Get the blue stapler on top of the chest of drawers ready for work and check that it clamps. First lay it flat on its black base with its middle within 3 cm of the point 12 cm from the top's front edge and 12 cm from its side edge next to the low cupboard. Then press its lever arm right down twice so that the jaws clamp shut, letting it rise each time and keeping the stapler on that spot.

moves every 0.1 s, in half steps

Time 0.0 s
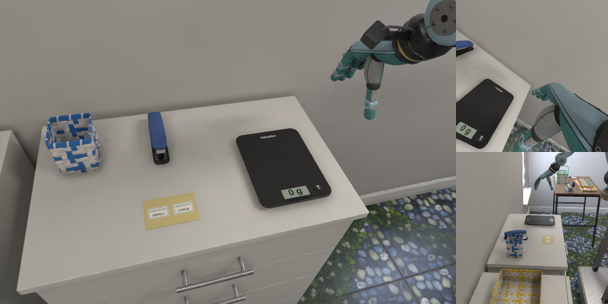C548 R563592376500600500474500596096t515488623i521606624m504606625r487607622l472604602e594475285

R501498498
R488500501500494500500t500503501i500497501m500496500r500496500l500497501
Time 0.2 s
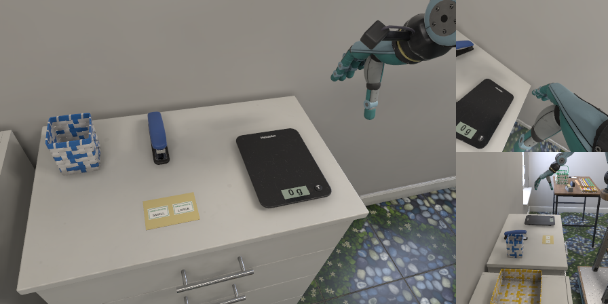C548 R563592376500600500474500596096t515488623i521606624m504606625r487606622l472604602e594475285

R471504504500488500500t500507501i500493501m500493500r500493500l500495503
R445510509500476500500t500510501i500490501m500490500r500491500l500493504
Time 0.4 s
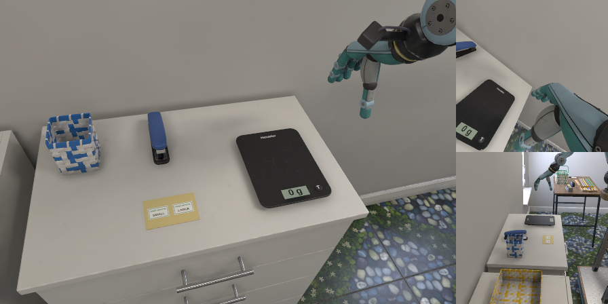C548 R560593377500600500470500595092t515493624i521599626m504601625r488601622l472601604e594475286

R421514511500466500500t500510500i500490500m500490500r500490500
R404518516500456500500t500510500i500491500m500490500r500490500l501494503
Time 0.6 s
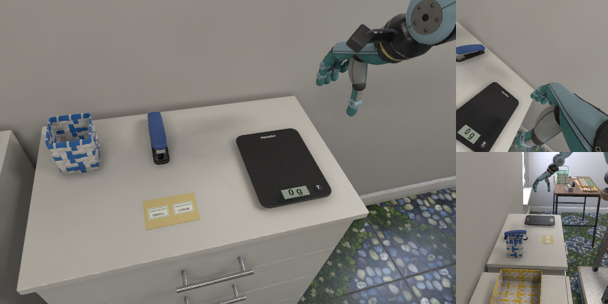C548 R554594378501600500461500592078t515500624i521593626m504594625r488594622l472596606e595476289

R392520517500452500500t500505501i500498500m500498500r500494500l501495502
R386522520501450503500t501519500i500491500m500494500r500495500l500494502
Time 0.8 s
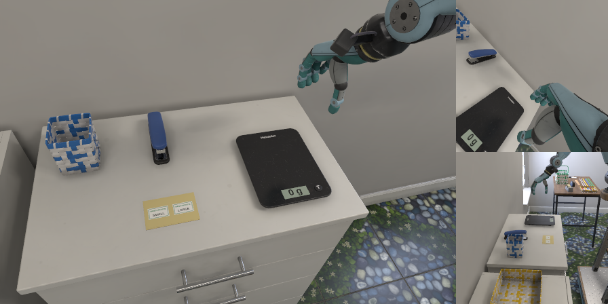C548 R545596379501600500449501586072t515504625i521591626m504592625r488590622l473592608e596478296

R383522521501448503500t500503500i500498500m500497500r500498500l500499500
R381522520501448503500t500505500i500497500r500498500l500499500
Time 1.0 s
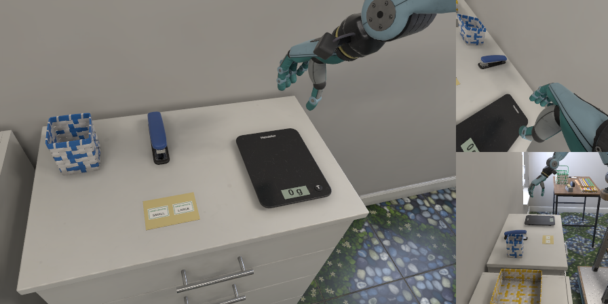C548 R536598381501600500437501578061t515511625i521587626m504588625r488588622l473588609e597481303

R381520520501448503500t499493500i500501500m500499500
R382522518499448502500
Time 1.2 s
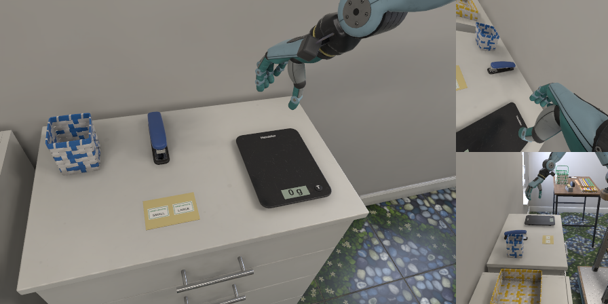C548 R526600383501600500426500568064t515509625i521587626m504588625r488588622l474586610e598486311

R383522521499448502500t500496499
R383522521499448502500l499504499
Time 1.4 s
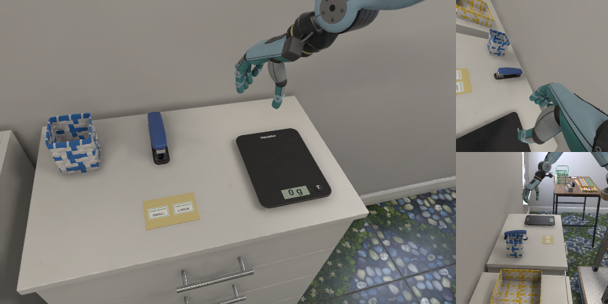C548 R517602384501600500417501556066t515506625i521587626m504588625r488588622l474586610e599491319

R381522520501448503500
R384522519501448503500
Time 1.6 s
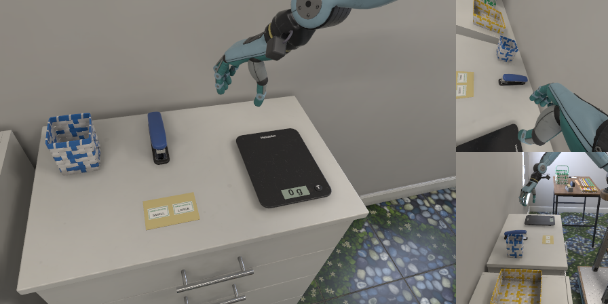C548 R508604386501600500410501544066t515506624i521587626m504588625r488588622l473589609e598499327

R384522519501448503500
R384522519501448503500
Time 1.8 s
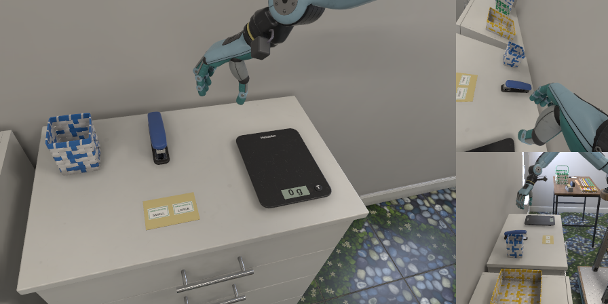C548 R498606388500600500405500530066t515506624i521587626m504588625r488588622l473590609e596507335

R383522521500448500500
R384524519500448500500
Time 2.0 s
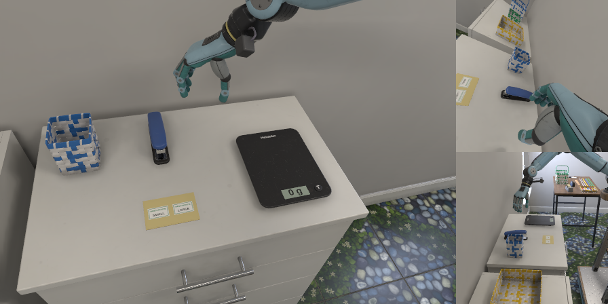C548 R489608390501600500401501516066t515506624i521587626m504588625r488588622l473590609e592516341

R382526518500448500500
R388530519501450503500
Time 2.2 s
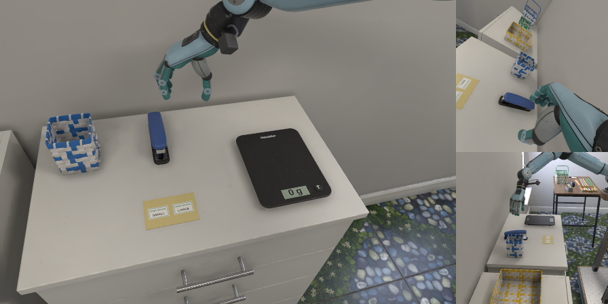C548 R479610391501600500400501501066t515506624i521587626m504588625r488588622l473590609e586527346

R396536518501452503500
R413544515499458502500
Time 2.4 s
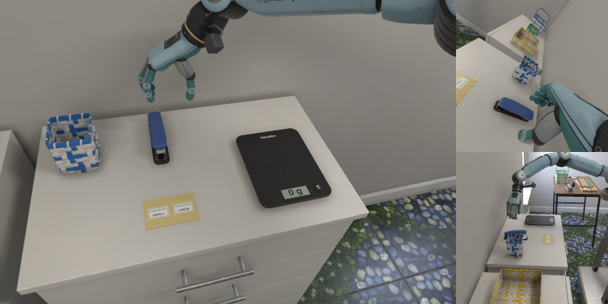C548 R471613393500600500401500488066t515506624i521587626m504588625r488588622l473590609e578538348

R430550511500464500500
R452552508500476500500
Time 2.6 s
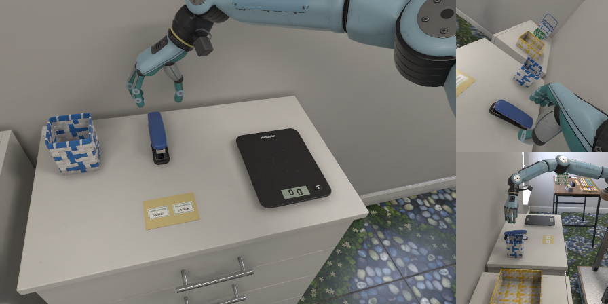C548 R465617394500600500402500478066t515506624i521587626m504588625r488588622l473590609e569549348

R470552503502486501500
R484540501
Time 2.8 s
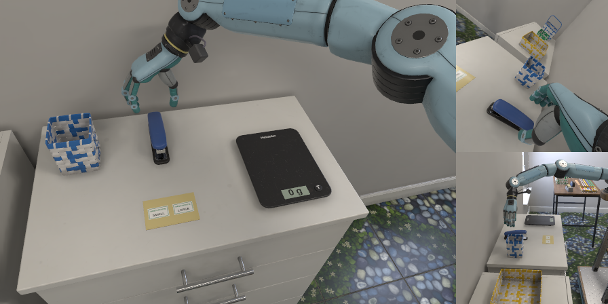C548 R463622394500600500403500475066t515506624i521587626m504588625r488588622l473590609e563555347

hold
hold
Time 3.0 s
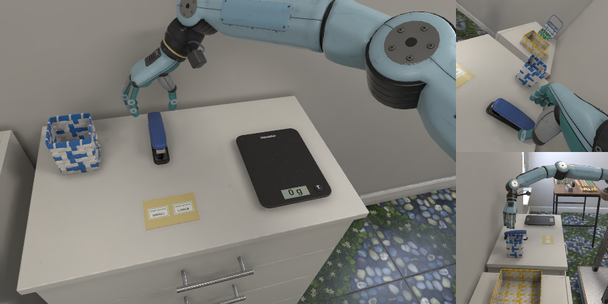C548 R462624394500600500403500474066t515506624i521587626m504588625r488588622l473590609e562558347

R500500500
hold
R501498498
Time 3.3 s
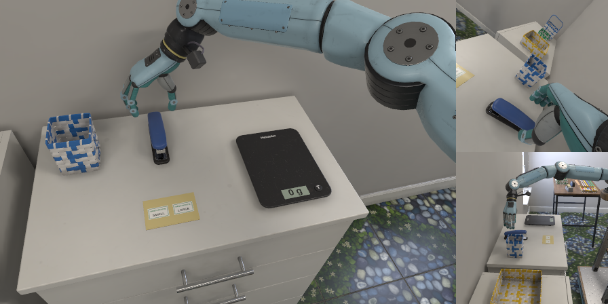C548 R462624395500600500403500474066t515506624i521587626m504588625r488588622l473590609e562558347

Rt500501500
R501510498t500505500i500497500m500496500r500496500l500497500
R504528500t500506500i500496500m500495500r500495500l500496500
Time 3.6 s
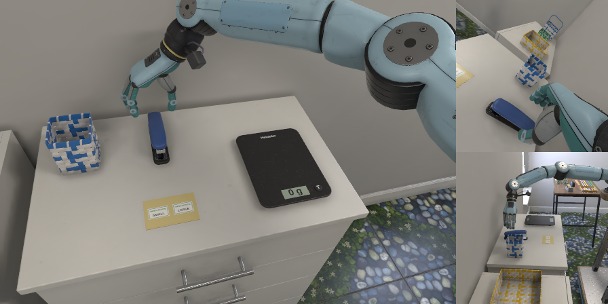C548 R462624394500600500403500474064t515508624i521586626m504586625r488587622l473589609e562558347

R504548500t500506500i500496500m500495500r500495500l500496500
R504558500t500505500i500496500m500495500r500495500l500496500
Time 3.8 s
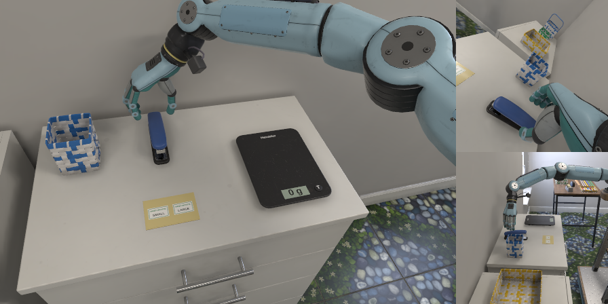C548 R462628395500600500403500474056t515512624i521583626m504583625r488583622l473585609e562560347

R503558499t500504500i500495500m500495500r500495500l500495500
R501548498t500504500i500495500m500495500r500495500l500496500
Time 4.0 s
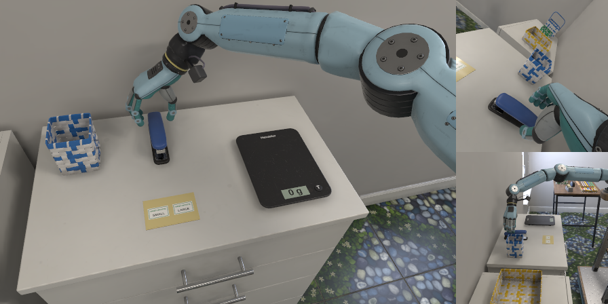C548 R462633395500600500403500474050t515514624i521580626m504580625r488580622l473582609e562563348

R502534496t500504500i500495500m500495500r500495500l500496500
R502518496t500504500i500494500m500495500r500495500l500496500
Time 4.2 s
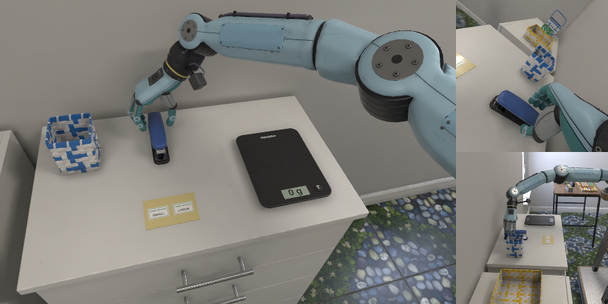C548 R462636395500600500403500474045t515517624i521577626m504576625r488577622l473580609e562565348

Rt500504500i500494500m500495500r500495500l500496500
Rt500503500i500494500m500495500r500495500l500496500
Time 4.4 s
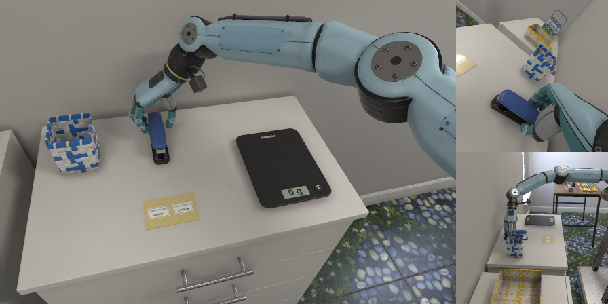C548 R463637395500600500403500474039t515519624i521573626m504573625r488573622l473577609e562565348

Rt500503500i500494500m500495500r500495500l500496500
Rt500504500i500499500m500499500r500495500l500495500
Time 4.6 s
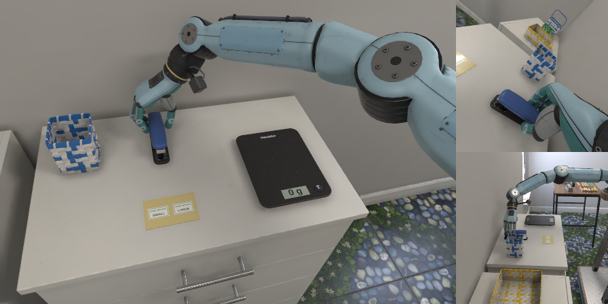C548 R462637394500600500403500474035t515521624i521570626m504571626r488570622l473574609e562565348

Rr500495500l500495500
Rt500504499i500495499m500498499r500499500l500494500
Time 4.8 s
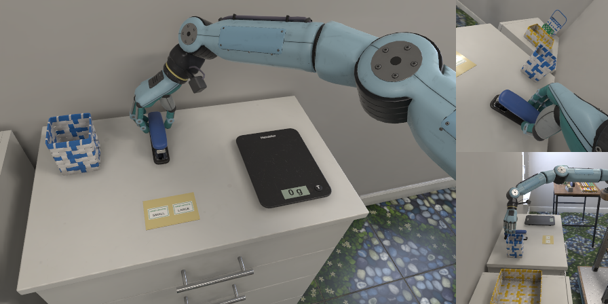C548 R462637394500600500403500474034t515522624i521571626m504571626r488569622l473571609e562565348

Rt501515497i500489498m500494499r500496499l500494500
Rt502525493i500484496m500492498r500495498
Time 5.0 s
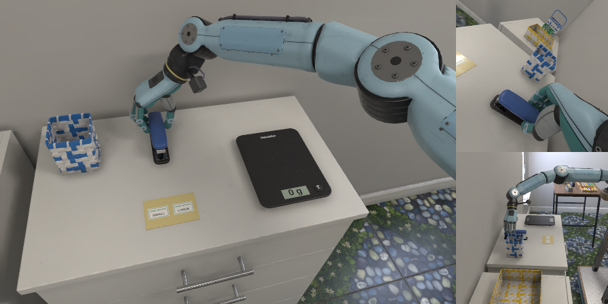C548 R462637395500600500403500474031t515523624i521569626m504570625r487569622l473567609e562565348

Rt502527492i499484496m500492498r500495498
Rt502528491i499483495m500491497l500499500
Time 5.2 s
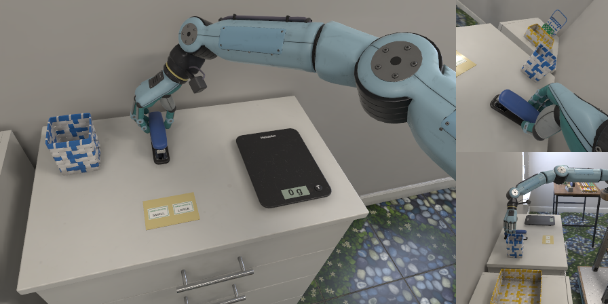C548 R463637395500600500403500474030t516524624i521568626m504569625r487568621l473565609e562565348

Rl500498500
hold
hold
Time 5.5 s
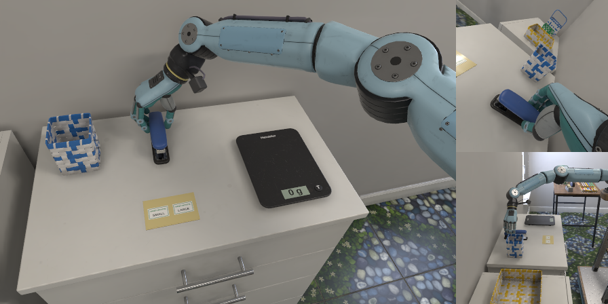C548 R463637395500600500403500474030t516524624i521568626m504569625r487568621l472563609e562565348

hold
R501498498500500500500
R501494498
R500478496
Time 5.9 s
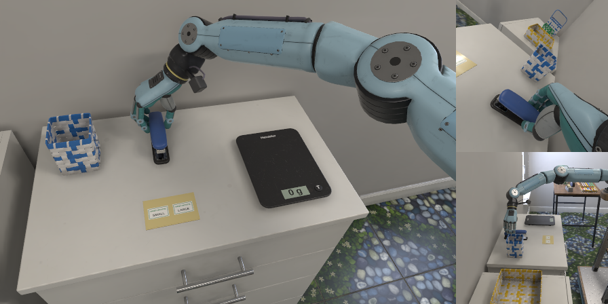C548 R463637395500600500403500474030t516524624i521568626m504569625r487568621l472563609e562565348

R498458486
R491440463
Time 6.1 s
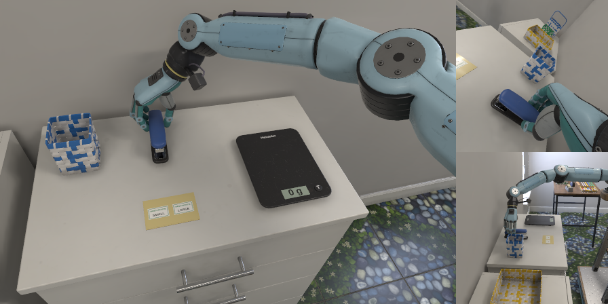C548 R462634394500600500403500474030t516524624i521568626m504568625r487568621l472563609e562564348

R486434438500500500500
R479446405
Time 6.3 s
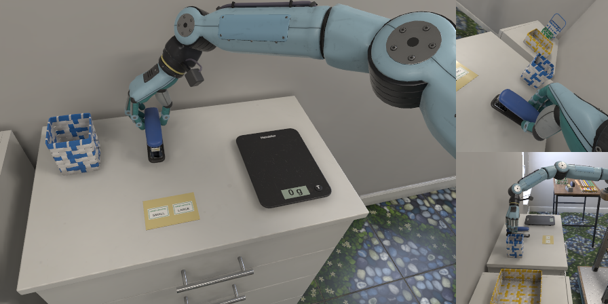C548 R461629388500600500403500474030t516524624i521568626m504568625r487568621l472563609e563558348

R475462386e521424494
R472478373e511428487
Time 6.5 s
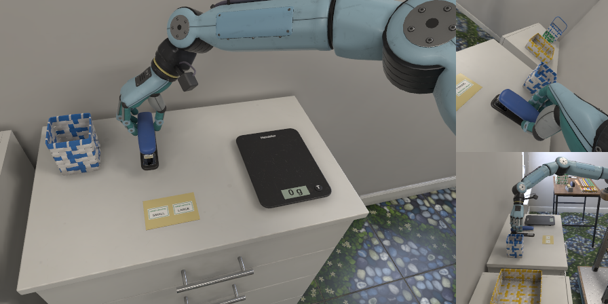C548 R459627379500600500403500474030t516524624i521568626m504568625r487568621l472563609e565551347

R468488369e500438482
R462492368e484442472
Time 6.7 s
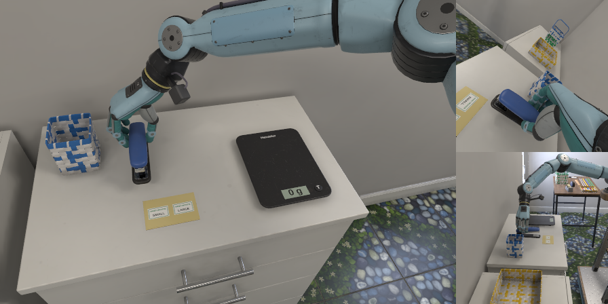C548 R456626369500600500403500474030t516524624i521568626m504568625r487568621l472563609e566546346

R454496371
R443496379t500528491r501497500
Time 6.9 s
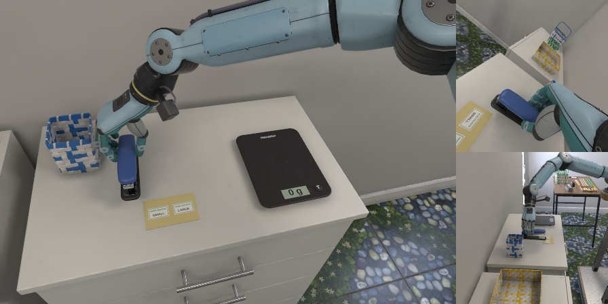C548 R452626359500600500403500474030t516524624i521568626m504568625r487568621l472563609e564542343

R432498387
R427502403
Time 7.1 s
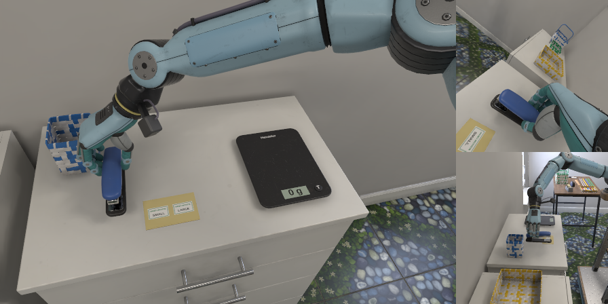C548 R447626350500600500403500474030t516524624i521568626m504569625r488568622l472563609e560539340

R430510419
R441522438r500495499
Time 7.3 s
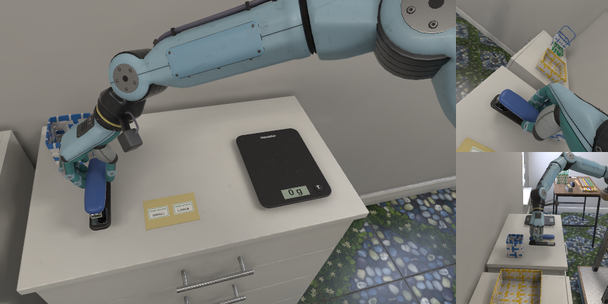C548 R441627344500600500403500474030t515524624i521568626m504569625r488568622l472563609e554540336

R457534457
R474540472
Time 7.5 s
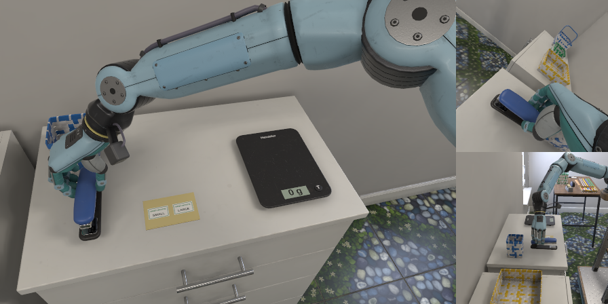C548 R437631341500600500403500474030t516524624i521568626m504568625r487568622l472563609e550541334

R487534485
R496522494
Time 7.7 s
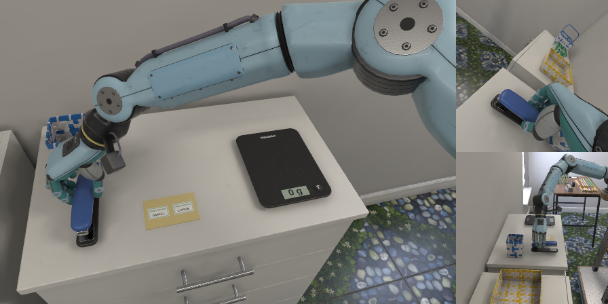C548 R436634340500600500403500474030t516524624i521568626m504568625r487568622l472563609e548544334

hold
hold
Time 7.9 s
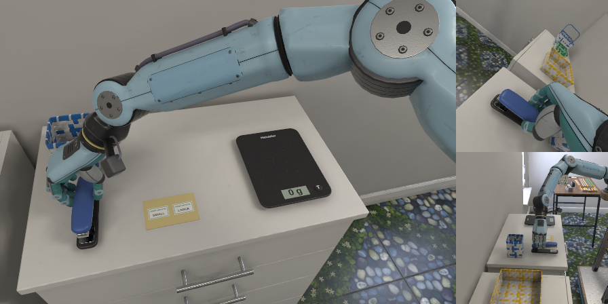C548 R436635340500600500403500474030t516524624i521568626m504568625r487568622l472563609e548545334

hold
R501496498
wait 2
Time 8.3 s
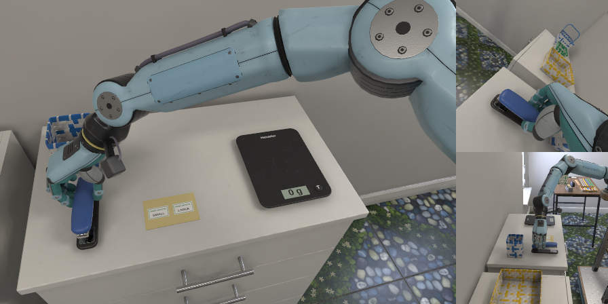C548 R436635340500600500403500474030t516524624i521568626m504568625r487568622l472563609e548545334

hold
R504492497
hold
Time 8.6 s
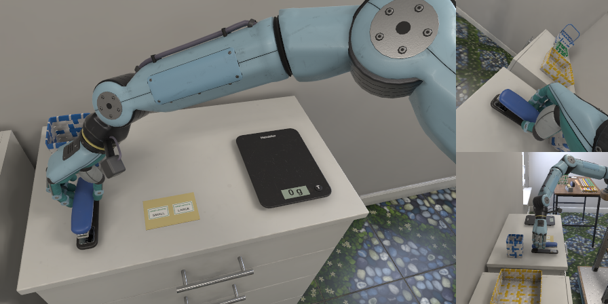C548 R436635340500600500403500474030t516524624i521568626m504568625r487568622l472563609e548545334

hold
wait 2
R501502498
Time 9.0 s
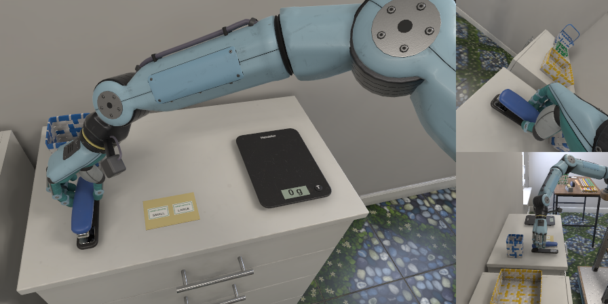C548 R436635339500600500403500474030t516524624i521568626m504568625r487568622l472563609e548544334

R501508498
R501512498t499528491
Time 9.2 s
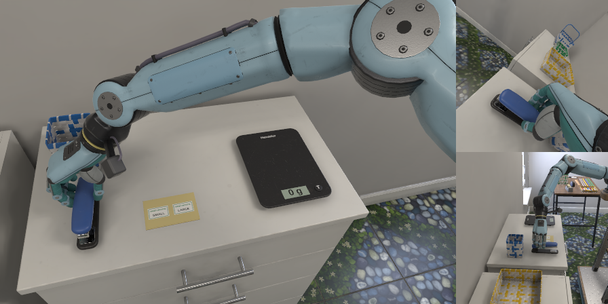C548 R436635339500600500403500474030t516524624i521568626m504568625r487568622l472563609e548545334

R501508498
R501504498
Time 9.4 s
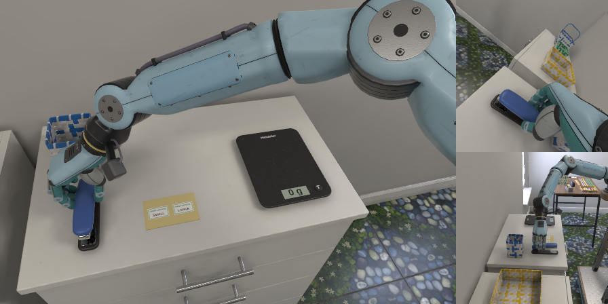C548 R436637339500600500403500474030t515524624i521568626m504569625r487568622l472563609e547546334

hold
hold
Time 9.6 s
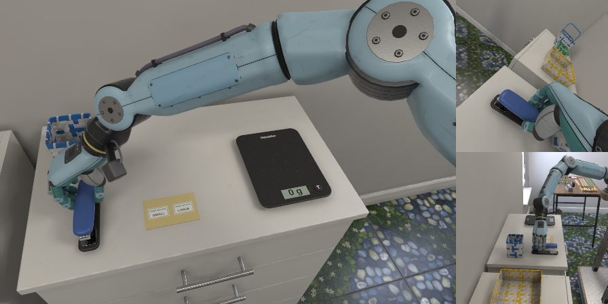C548 R436637339500600500403500474030t515524624i521568626m504569625r487568622l472563609e547546334

hold
R503498499t500521494i500487496m501494498r501496499
Rt500507498i500496499m500498499r500499500
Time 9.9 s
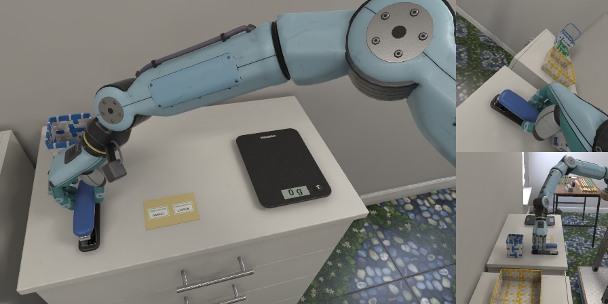C548 R436637339500600500403500474030t515523624i521568626m504569625r488568622l472563609e547546334

Rt500499500i500501500m500501500r500501500
R501498498l500501500
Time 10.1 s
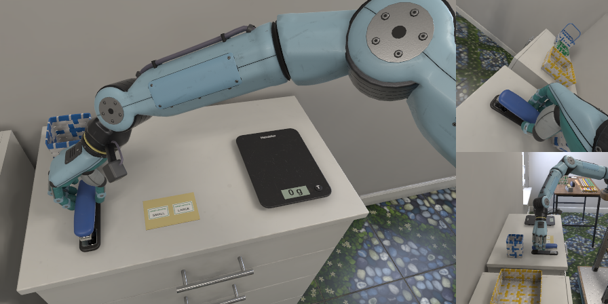C548 R436637339500600500403500474033t515521624i521570626m504570625r487569622l472563609e547546334

R501496498i500501500m500501500r500501500l500502500
R502490496t499500500i500501500m500501500r500501500l500502500
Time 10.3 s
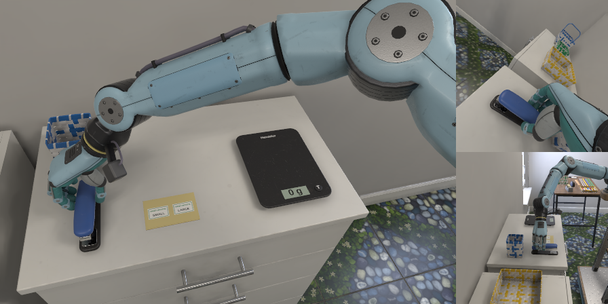C548 R436637339500600500403500474034t515521624i521570626m504570625r487570622l472565609e547546334

R505476489t500498500i500503500m500503500r500503500l500504500
R510460480t500494500i500506500m500506500r500507500l500508500
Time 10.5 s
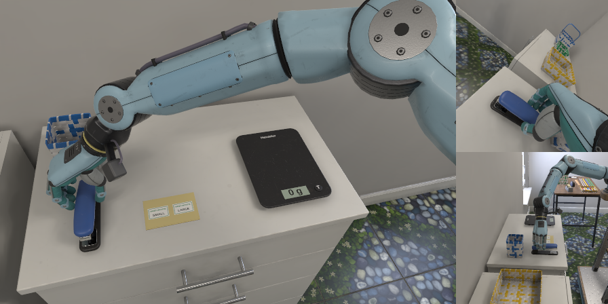C548 R437636339500600500403500474037t515520624i521572626m504572626r487572622l472567609e548545334

R523448462t500492500i500508500m500509500r500510500l500513500
R539448448t500492500i500509500m500509500r500510499l501513500
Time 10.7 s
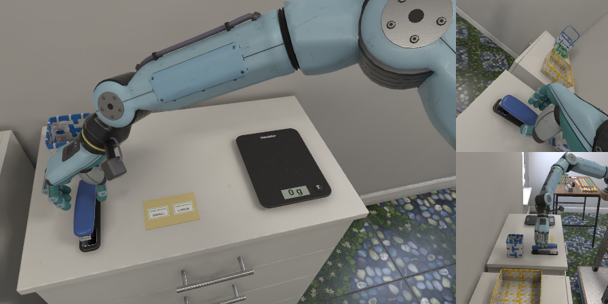C548 R438632336500600500403500474048t515515624i521578626m504578626r487578622l472576610e549541333

R553460437
R559478438l500506500
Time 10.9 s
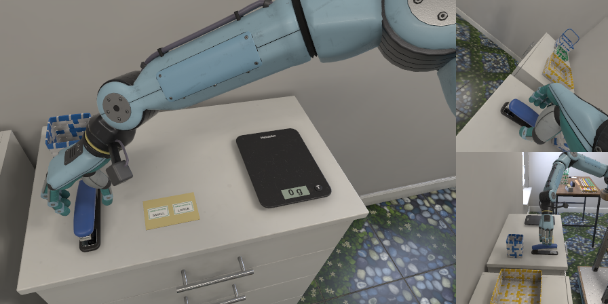C548 R442628331500600500403500474055t515512624i521582626m504582626r487583621l473581609e551534332

R555494447r500501500
R546504460
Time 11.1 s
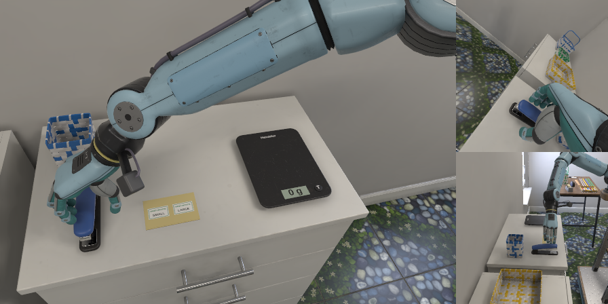C548 R447628327500600500403500474056t515511624i521582626m504582626r487583621l473584609e554529331

R530504475l500501500
R516502485
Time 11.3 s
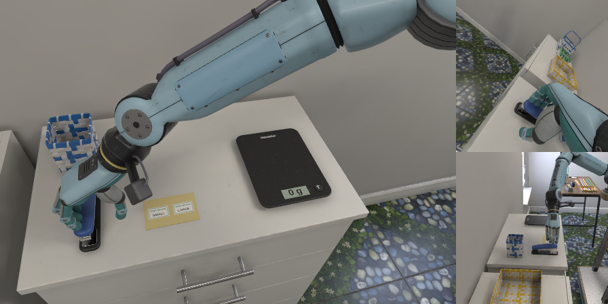C548 R449629325500600500403500474056t515511624i521582626m504582626r487583621l472585609e555527331

hold
hold
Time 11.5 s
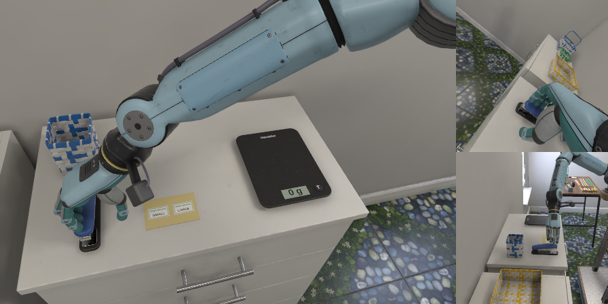C548 R449629325500600500403500474056t515511624i521582626m504582626r487583621l472585609e556527331

hold
R504514495
R505530494
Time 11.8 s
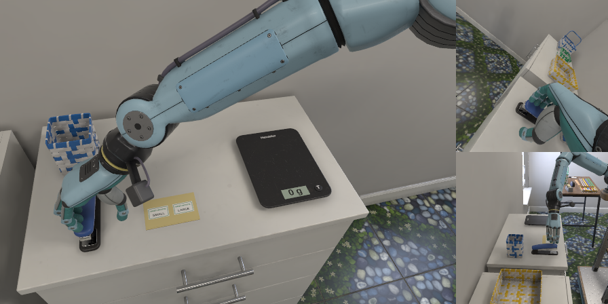C548 R449629325500600500403500474056t515511624i521582626m504582626r487583621l472585609e556527331

R505542494
R503542493
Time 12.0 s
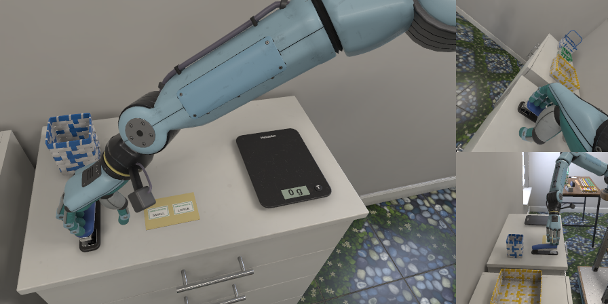C548 R449632324500600500403500474056t515511624i521582626m504582625r487583621l472585609e555528331

R505544494
R506544496
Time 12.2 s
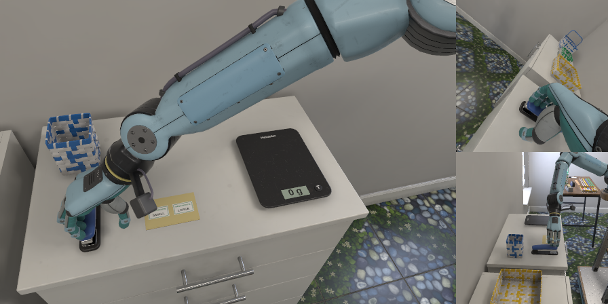C548 R449635324499600500403499474056t515511624i521582626m504581624r487583621l472585609e554529331

R506542496m500502502
R505538498
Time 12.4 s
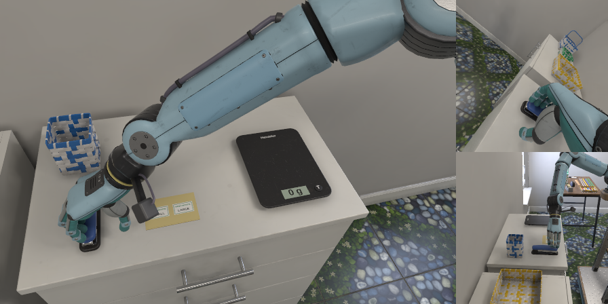C548 R449636323498600500404498474055t515511624i521582626m504580623r487583621l472585609e554531332

R507536499498500495500m500504503
Rr500501501
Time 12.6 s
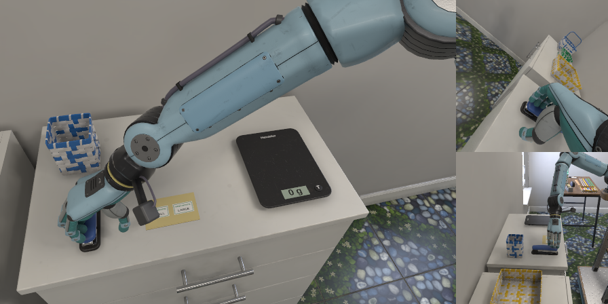C548 R449636323496600501404497474055t515511624i521582626m504579623r487582620l472585609e554531332

Rm500506504
Rm499507505r500502502
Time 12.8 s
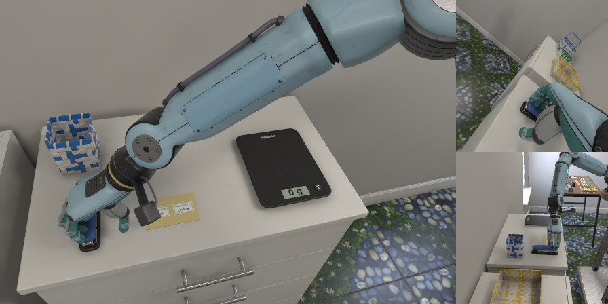C548 R449637323496600501404496474055t515511624i521582626m504579623r488582620l472585609e554531332

hold
Rm499508505
R509530500m499509505r500503502
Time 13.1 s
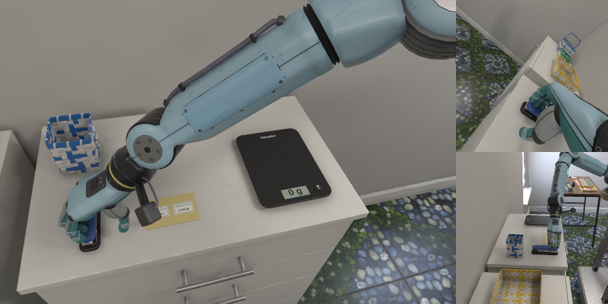C548 R449636323495600501404495474055t515511624i521582626m504579623r487581621l472585609e555531332

R508512502m499510505
R507490503m499511505
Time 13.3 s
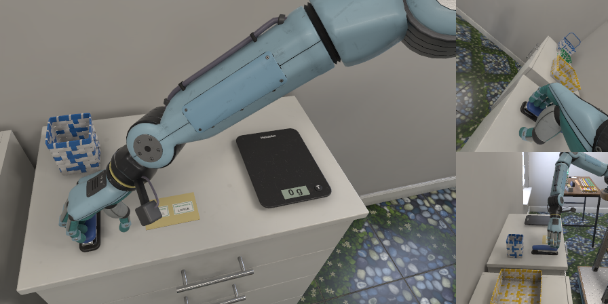C548 R449636323496600501404496474055t515511624i521582626m504581625r487583623l472585609e555531332

R504470506m499511505
R501454507r500500499
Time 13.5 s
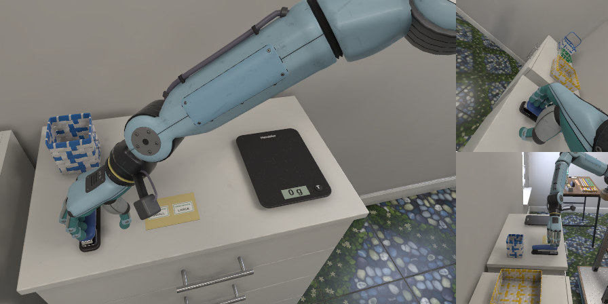C548 R450633324498600500404498474056t515511624i521582626m504582627r487584623l472585609e555529332

R500464504m500510503r500499499
Rr500499499
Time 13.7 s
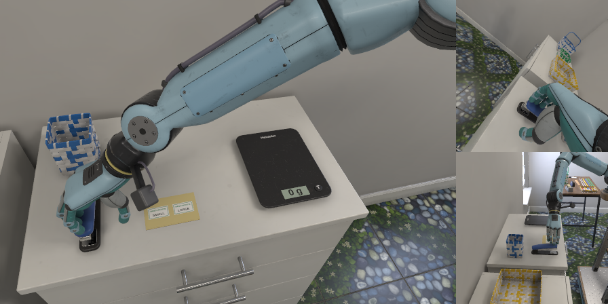C548 R450630324499600500404499474060t515511624i521582626m504590629r487584622l472585609e556527332

R501504498m500501499
R502518496m500494497
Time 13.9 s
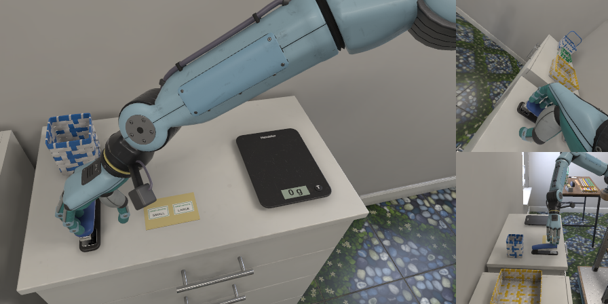C548 R450631324500600500404500474060t515511624i521582626m504590628r487583622l472585609e556527331

R503532495m500492497
R504542495m500493498
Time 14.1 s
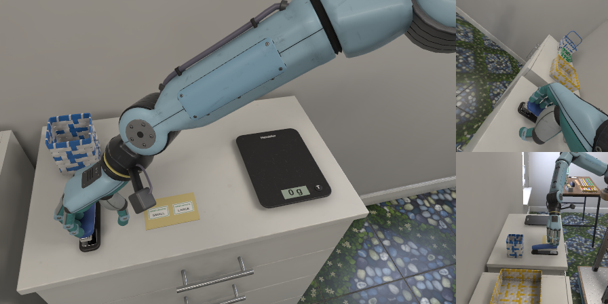C548 R449633324499600500404499474059t515511624i521582626m504588626r487583622l472585609e555528331

R506546496m500492498
R508546497m500491499
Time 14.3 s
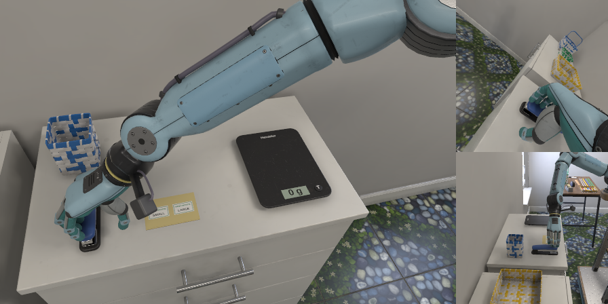C548 R449635323498600500404498473059t515511624i521582626m504587624r487583622l472585609e555530332

R508542497m500491500
R509538500m500490501
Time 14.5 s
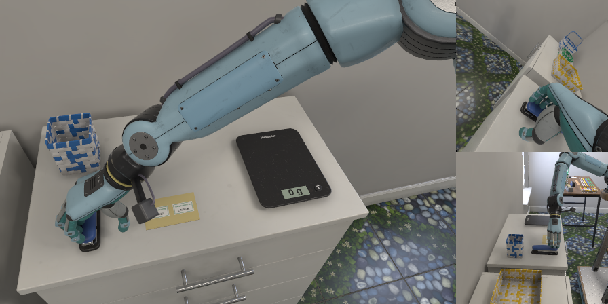C548 R449636323497600500404497473058t515511624i521582626m504586624r488582621l472585609e554531332

R509534500m500490501
R511530501m500490501
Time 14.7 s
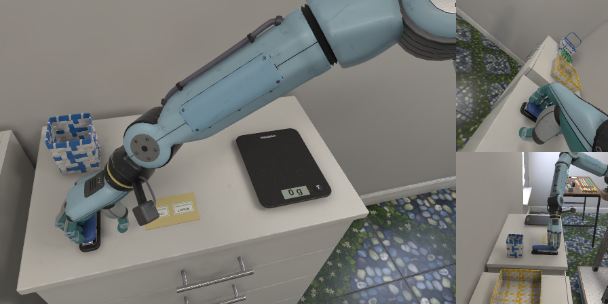C548 R448637323496600501404496473058t515511624i521582626m504585624r488581621l472585609e554531332

R512512503
R511490505m500490502
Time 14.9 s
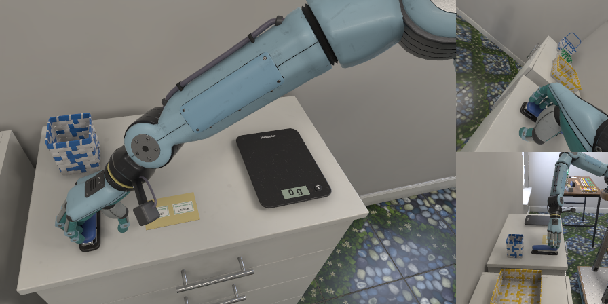C548 R449636323496600500404496473058t515511624i521582626m504586624r488582621l473585609e554531332

R510468507m500489502r500502501
R508454506m500487501
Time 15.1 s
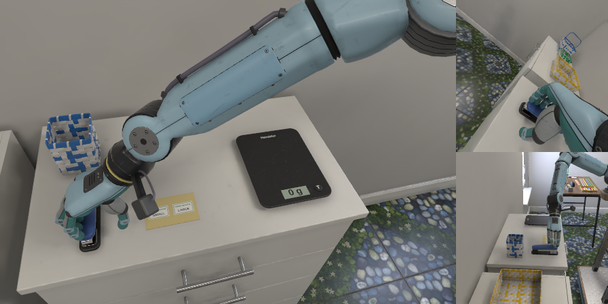C548 R449633324497600500404497473057t515511624i521582626m504583626r487583622l472585609e555530332

R506464505
R505478503r500499500
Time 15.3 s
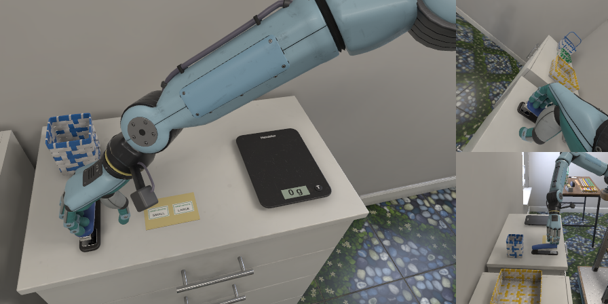C548 R450631324499600500404499474052t515511624i521582626m504574626r488584622l472585609e556528332

Rm500503500
Rm500508500
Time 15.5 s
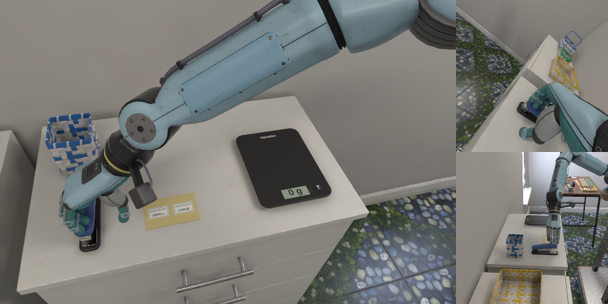C548 R450630324500600500404500474053t515511624i521582626m504576626r488583622l473585609e556527331

Rm500508500
hold
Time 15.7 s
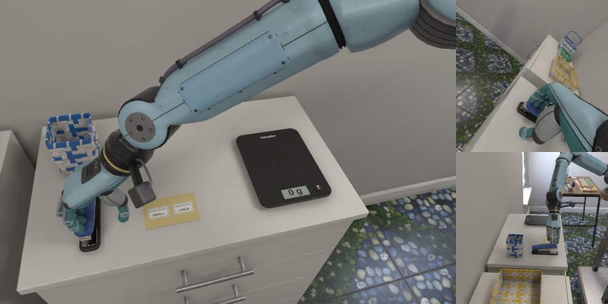C548 R450630324500600500404500474056t515511624i521582626m504581626r488583622l472585609e556527331

R502494496t500499500i500501500m500503500r500501500l500501500
R503476493t500496500i500505500m500505500r500505500l500505500
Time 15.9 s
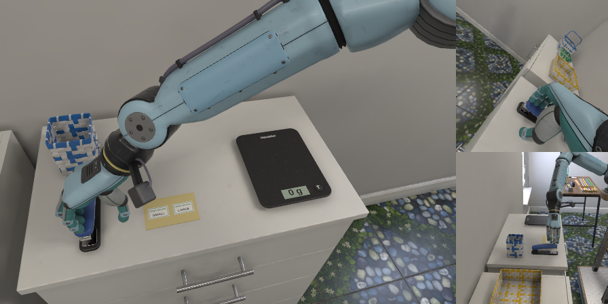C548 R450629324500600500403500474057t515510624i521583626m504583626r488583622l472586609e556527331

R508452484t500492500i500508500m500508500r500508500
R517422470t500490500i500510500m500510500r500510500l501505499
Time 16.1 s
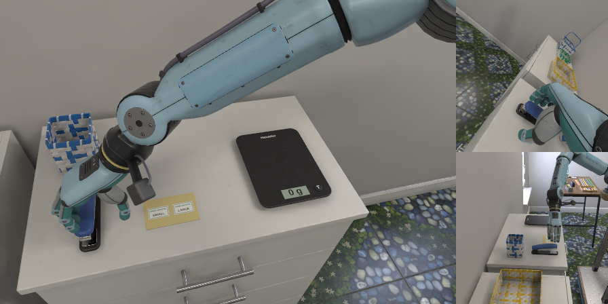C548 R450626323500600500403500474068t515505624i521589626m504589626r488589622l472590609e557525330

R528402456t500489500i500510500m500511500r500511500l500509497
R543394443t500489500i500510500m500511500r500511500l500510496
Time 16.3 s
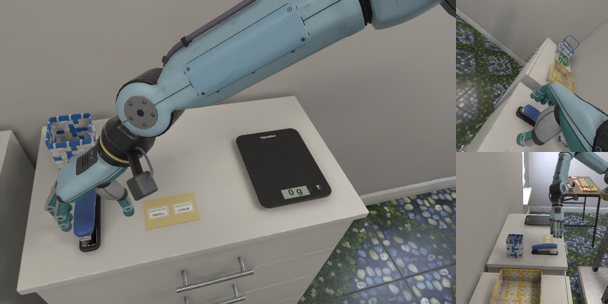C548 R452618320500600500403500474083t515498625i521596626m504596626r487597622l473595607e559519328

R555398433t500490499i500507500m500511500r500509500
R559412433t501492498i500508498m500509499r500508500l499508496
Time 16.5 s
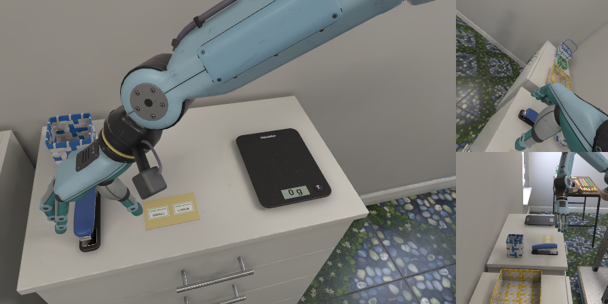C548 R457610315500600500403500474096t515491624i521601626m504603626r487603622l472600605e563511324

R557428437
R549444444m500502500
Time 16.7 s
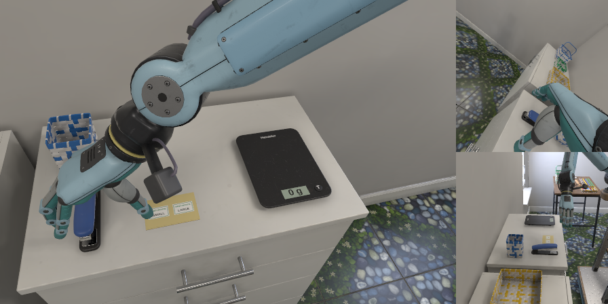C548 R461604310500600500403500474096t515488623i521606624m504606625r487606622l472604602e568504321

R541458456t500499500
R527472471
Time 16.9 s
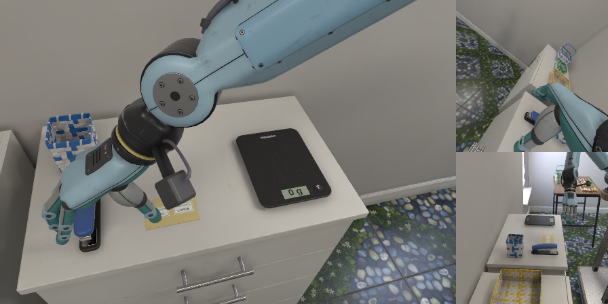C548 R464601306500600500403500474096t515487623i521606624m504607625r487607622l472604602e571500318

hold
hold
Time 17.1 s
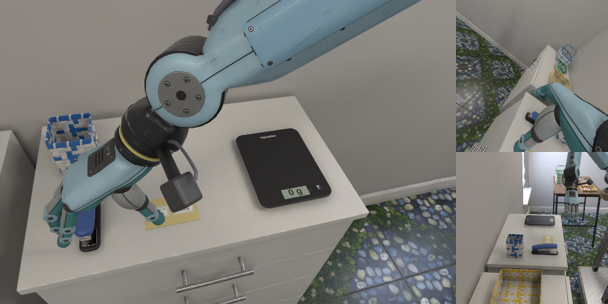C548 R465600305500600500403500474096t515488623i521606624m504606625r487607622l472604602e572498317

hold
hold
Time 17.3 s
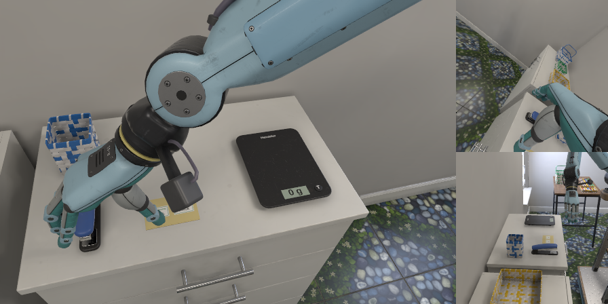C548 R465600305500600500403500474096t515488623i521606624m504606625r487607622l472604602e572498317

hold
hold
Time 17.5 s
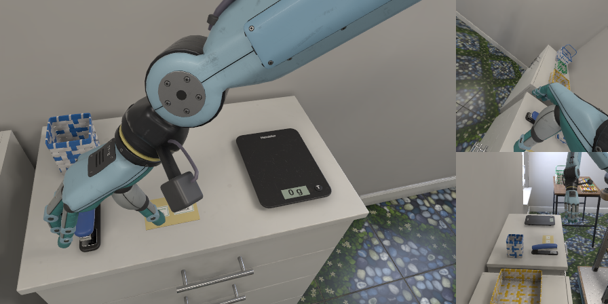C548 R465600305500600500403500474096t515488623i521606624m504606625r487607622l472604602e572498317

hold
hold
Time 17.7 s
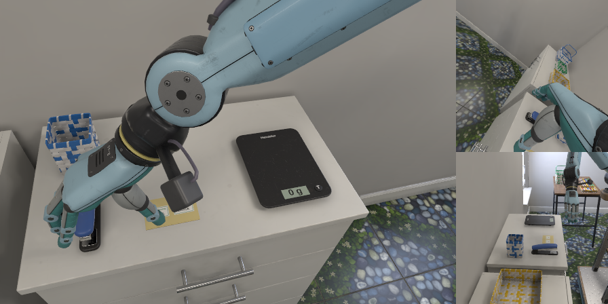C548 R465600305500600499403500474096t515488623i521606624m504606625r487607622l472604602e572498317

hold
hold
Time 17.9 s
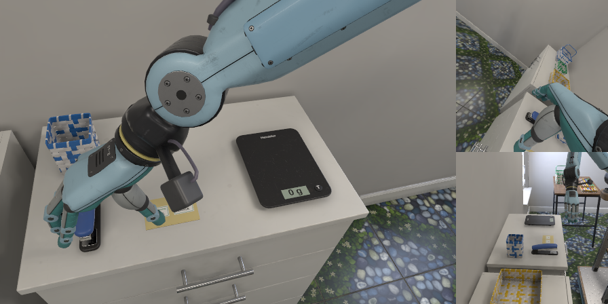C548 R465600305500600499403500474096t515488623i521606624m504606625r487607622l472604602e572498317

done
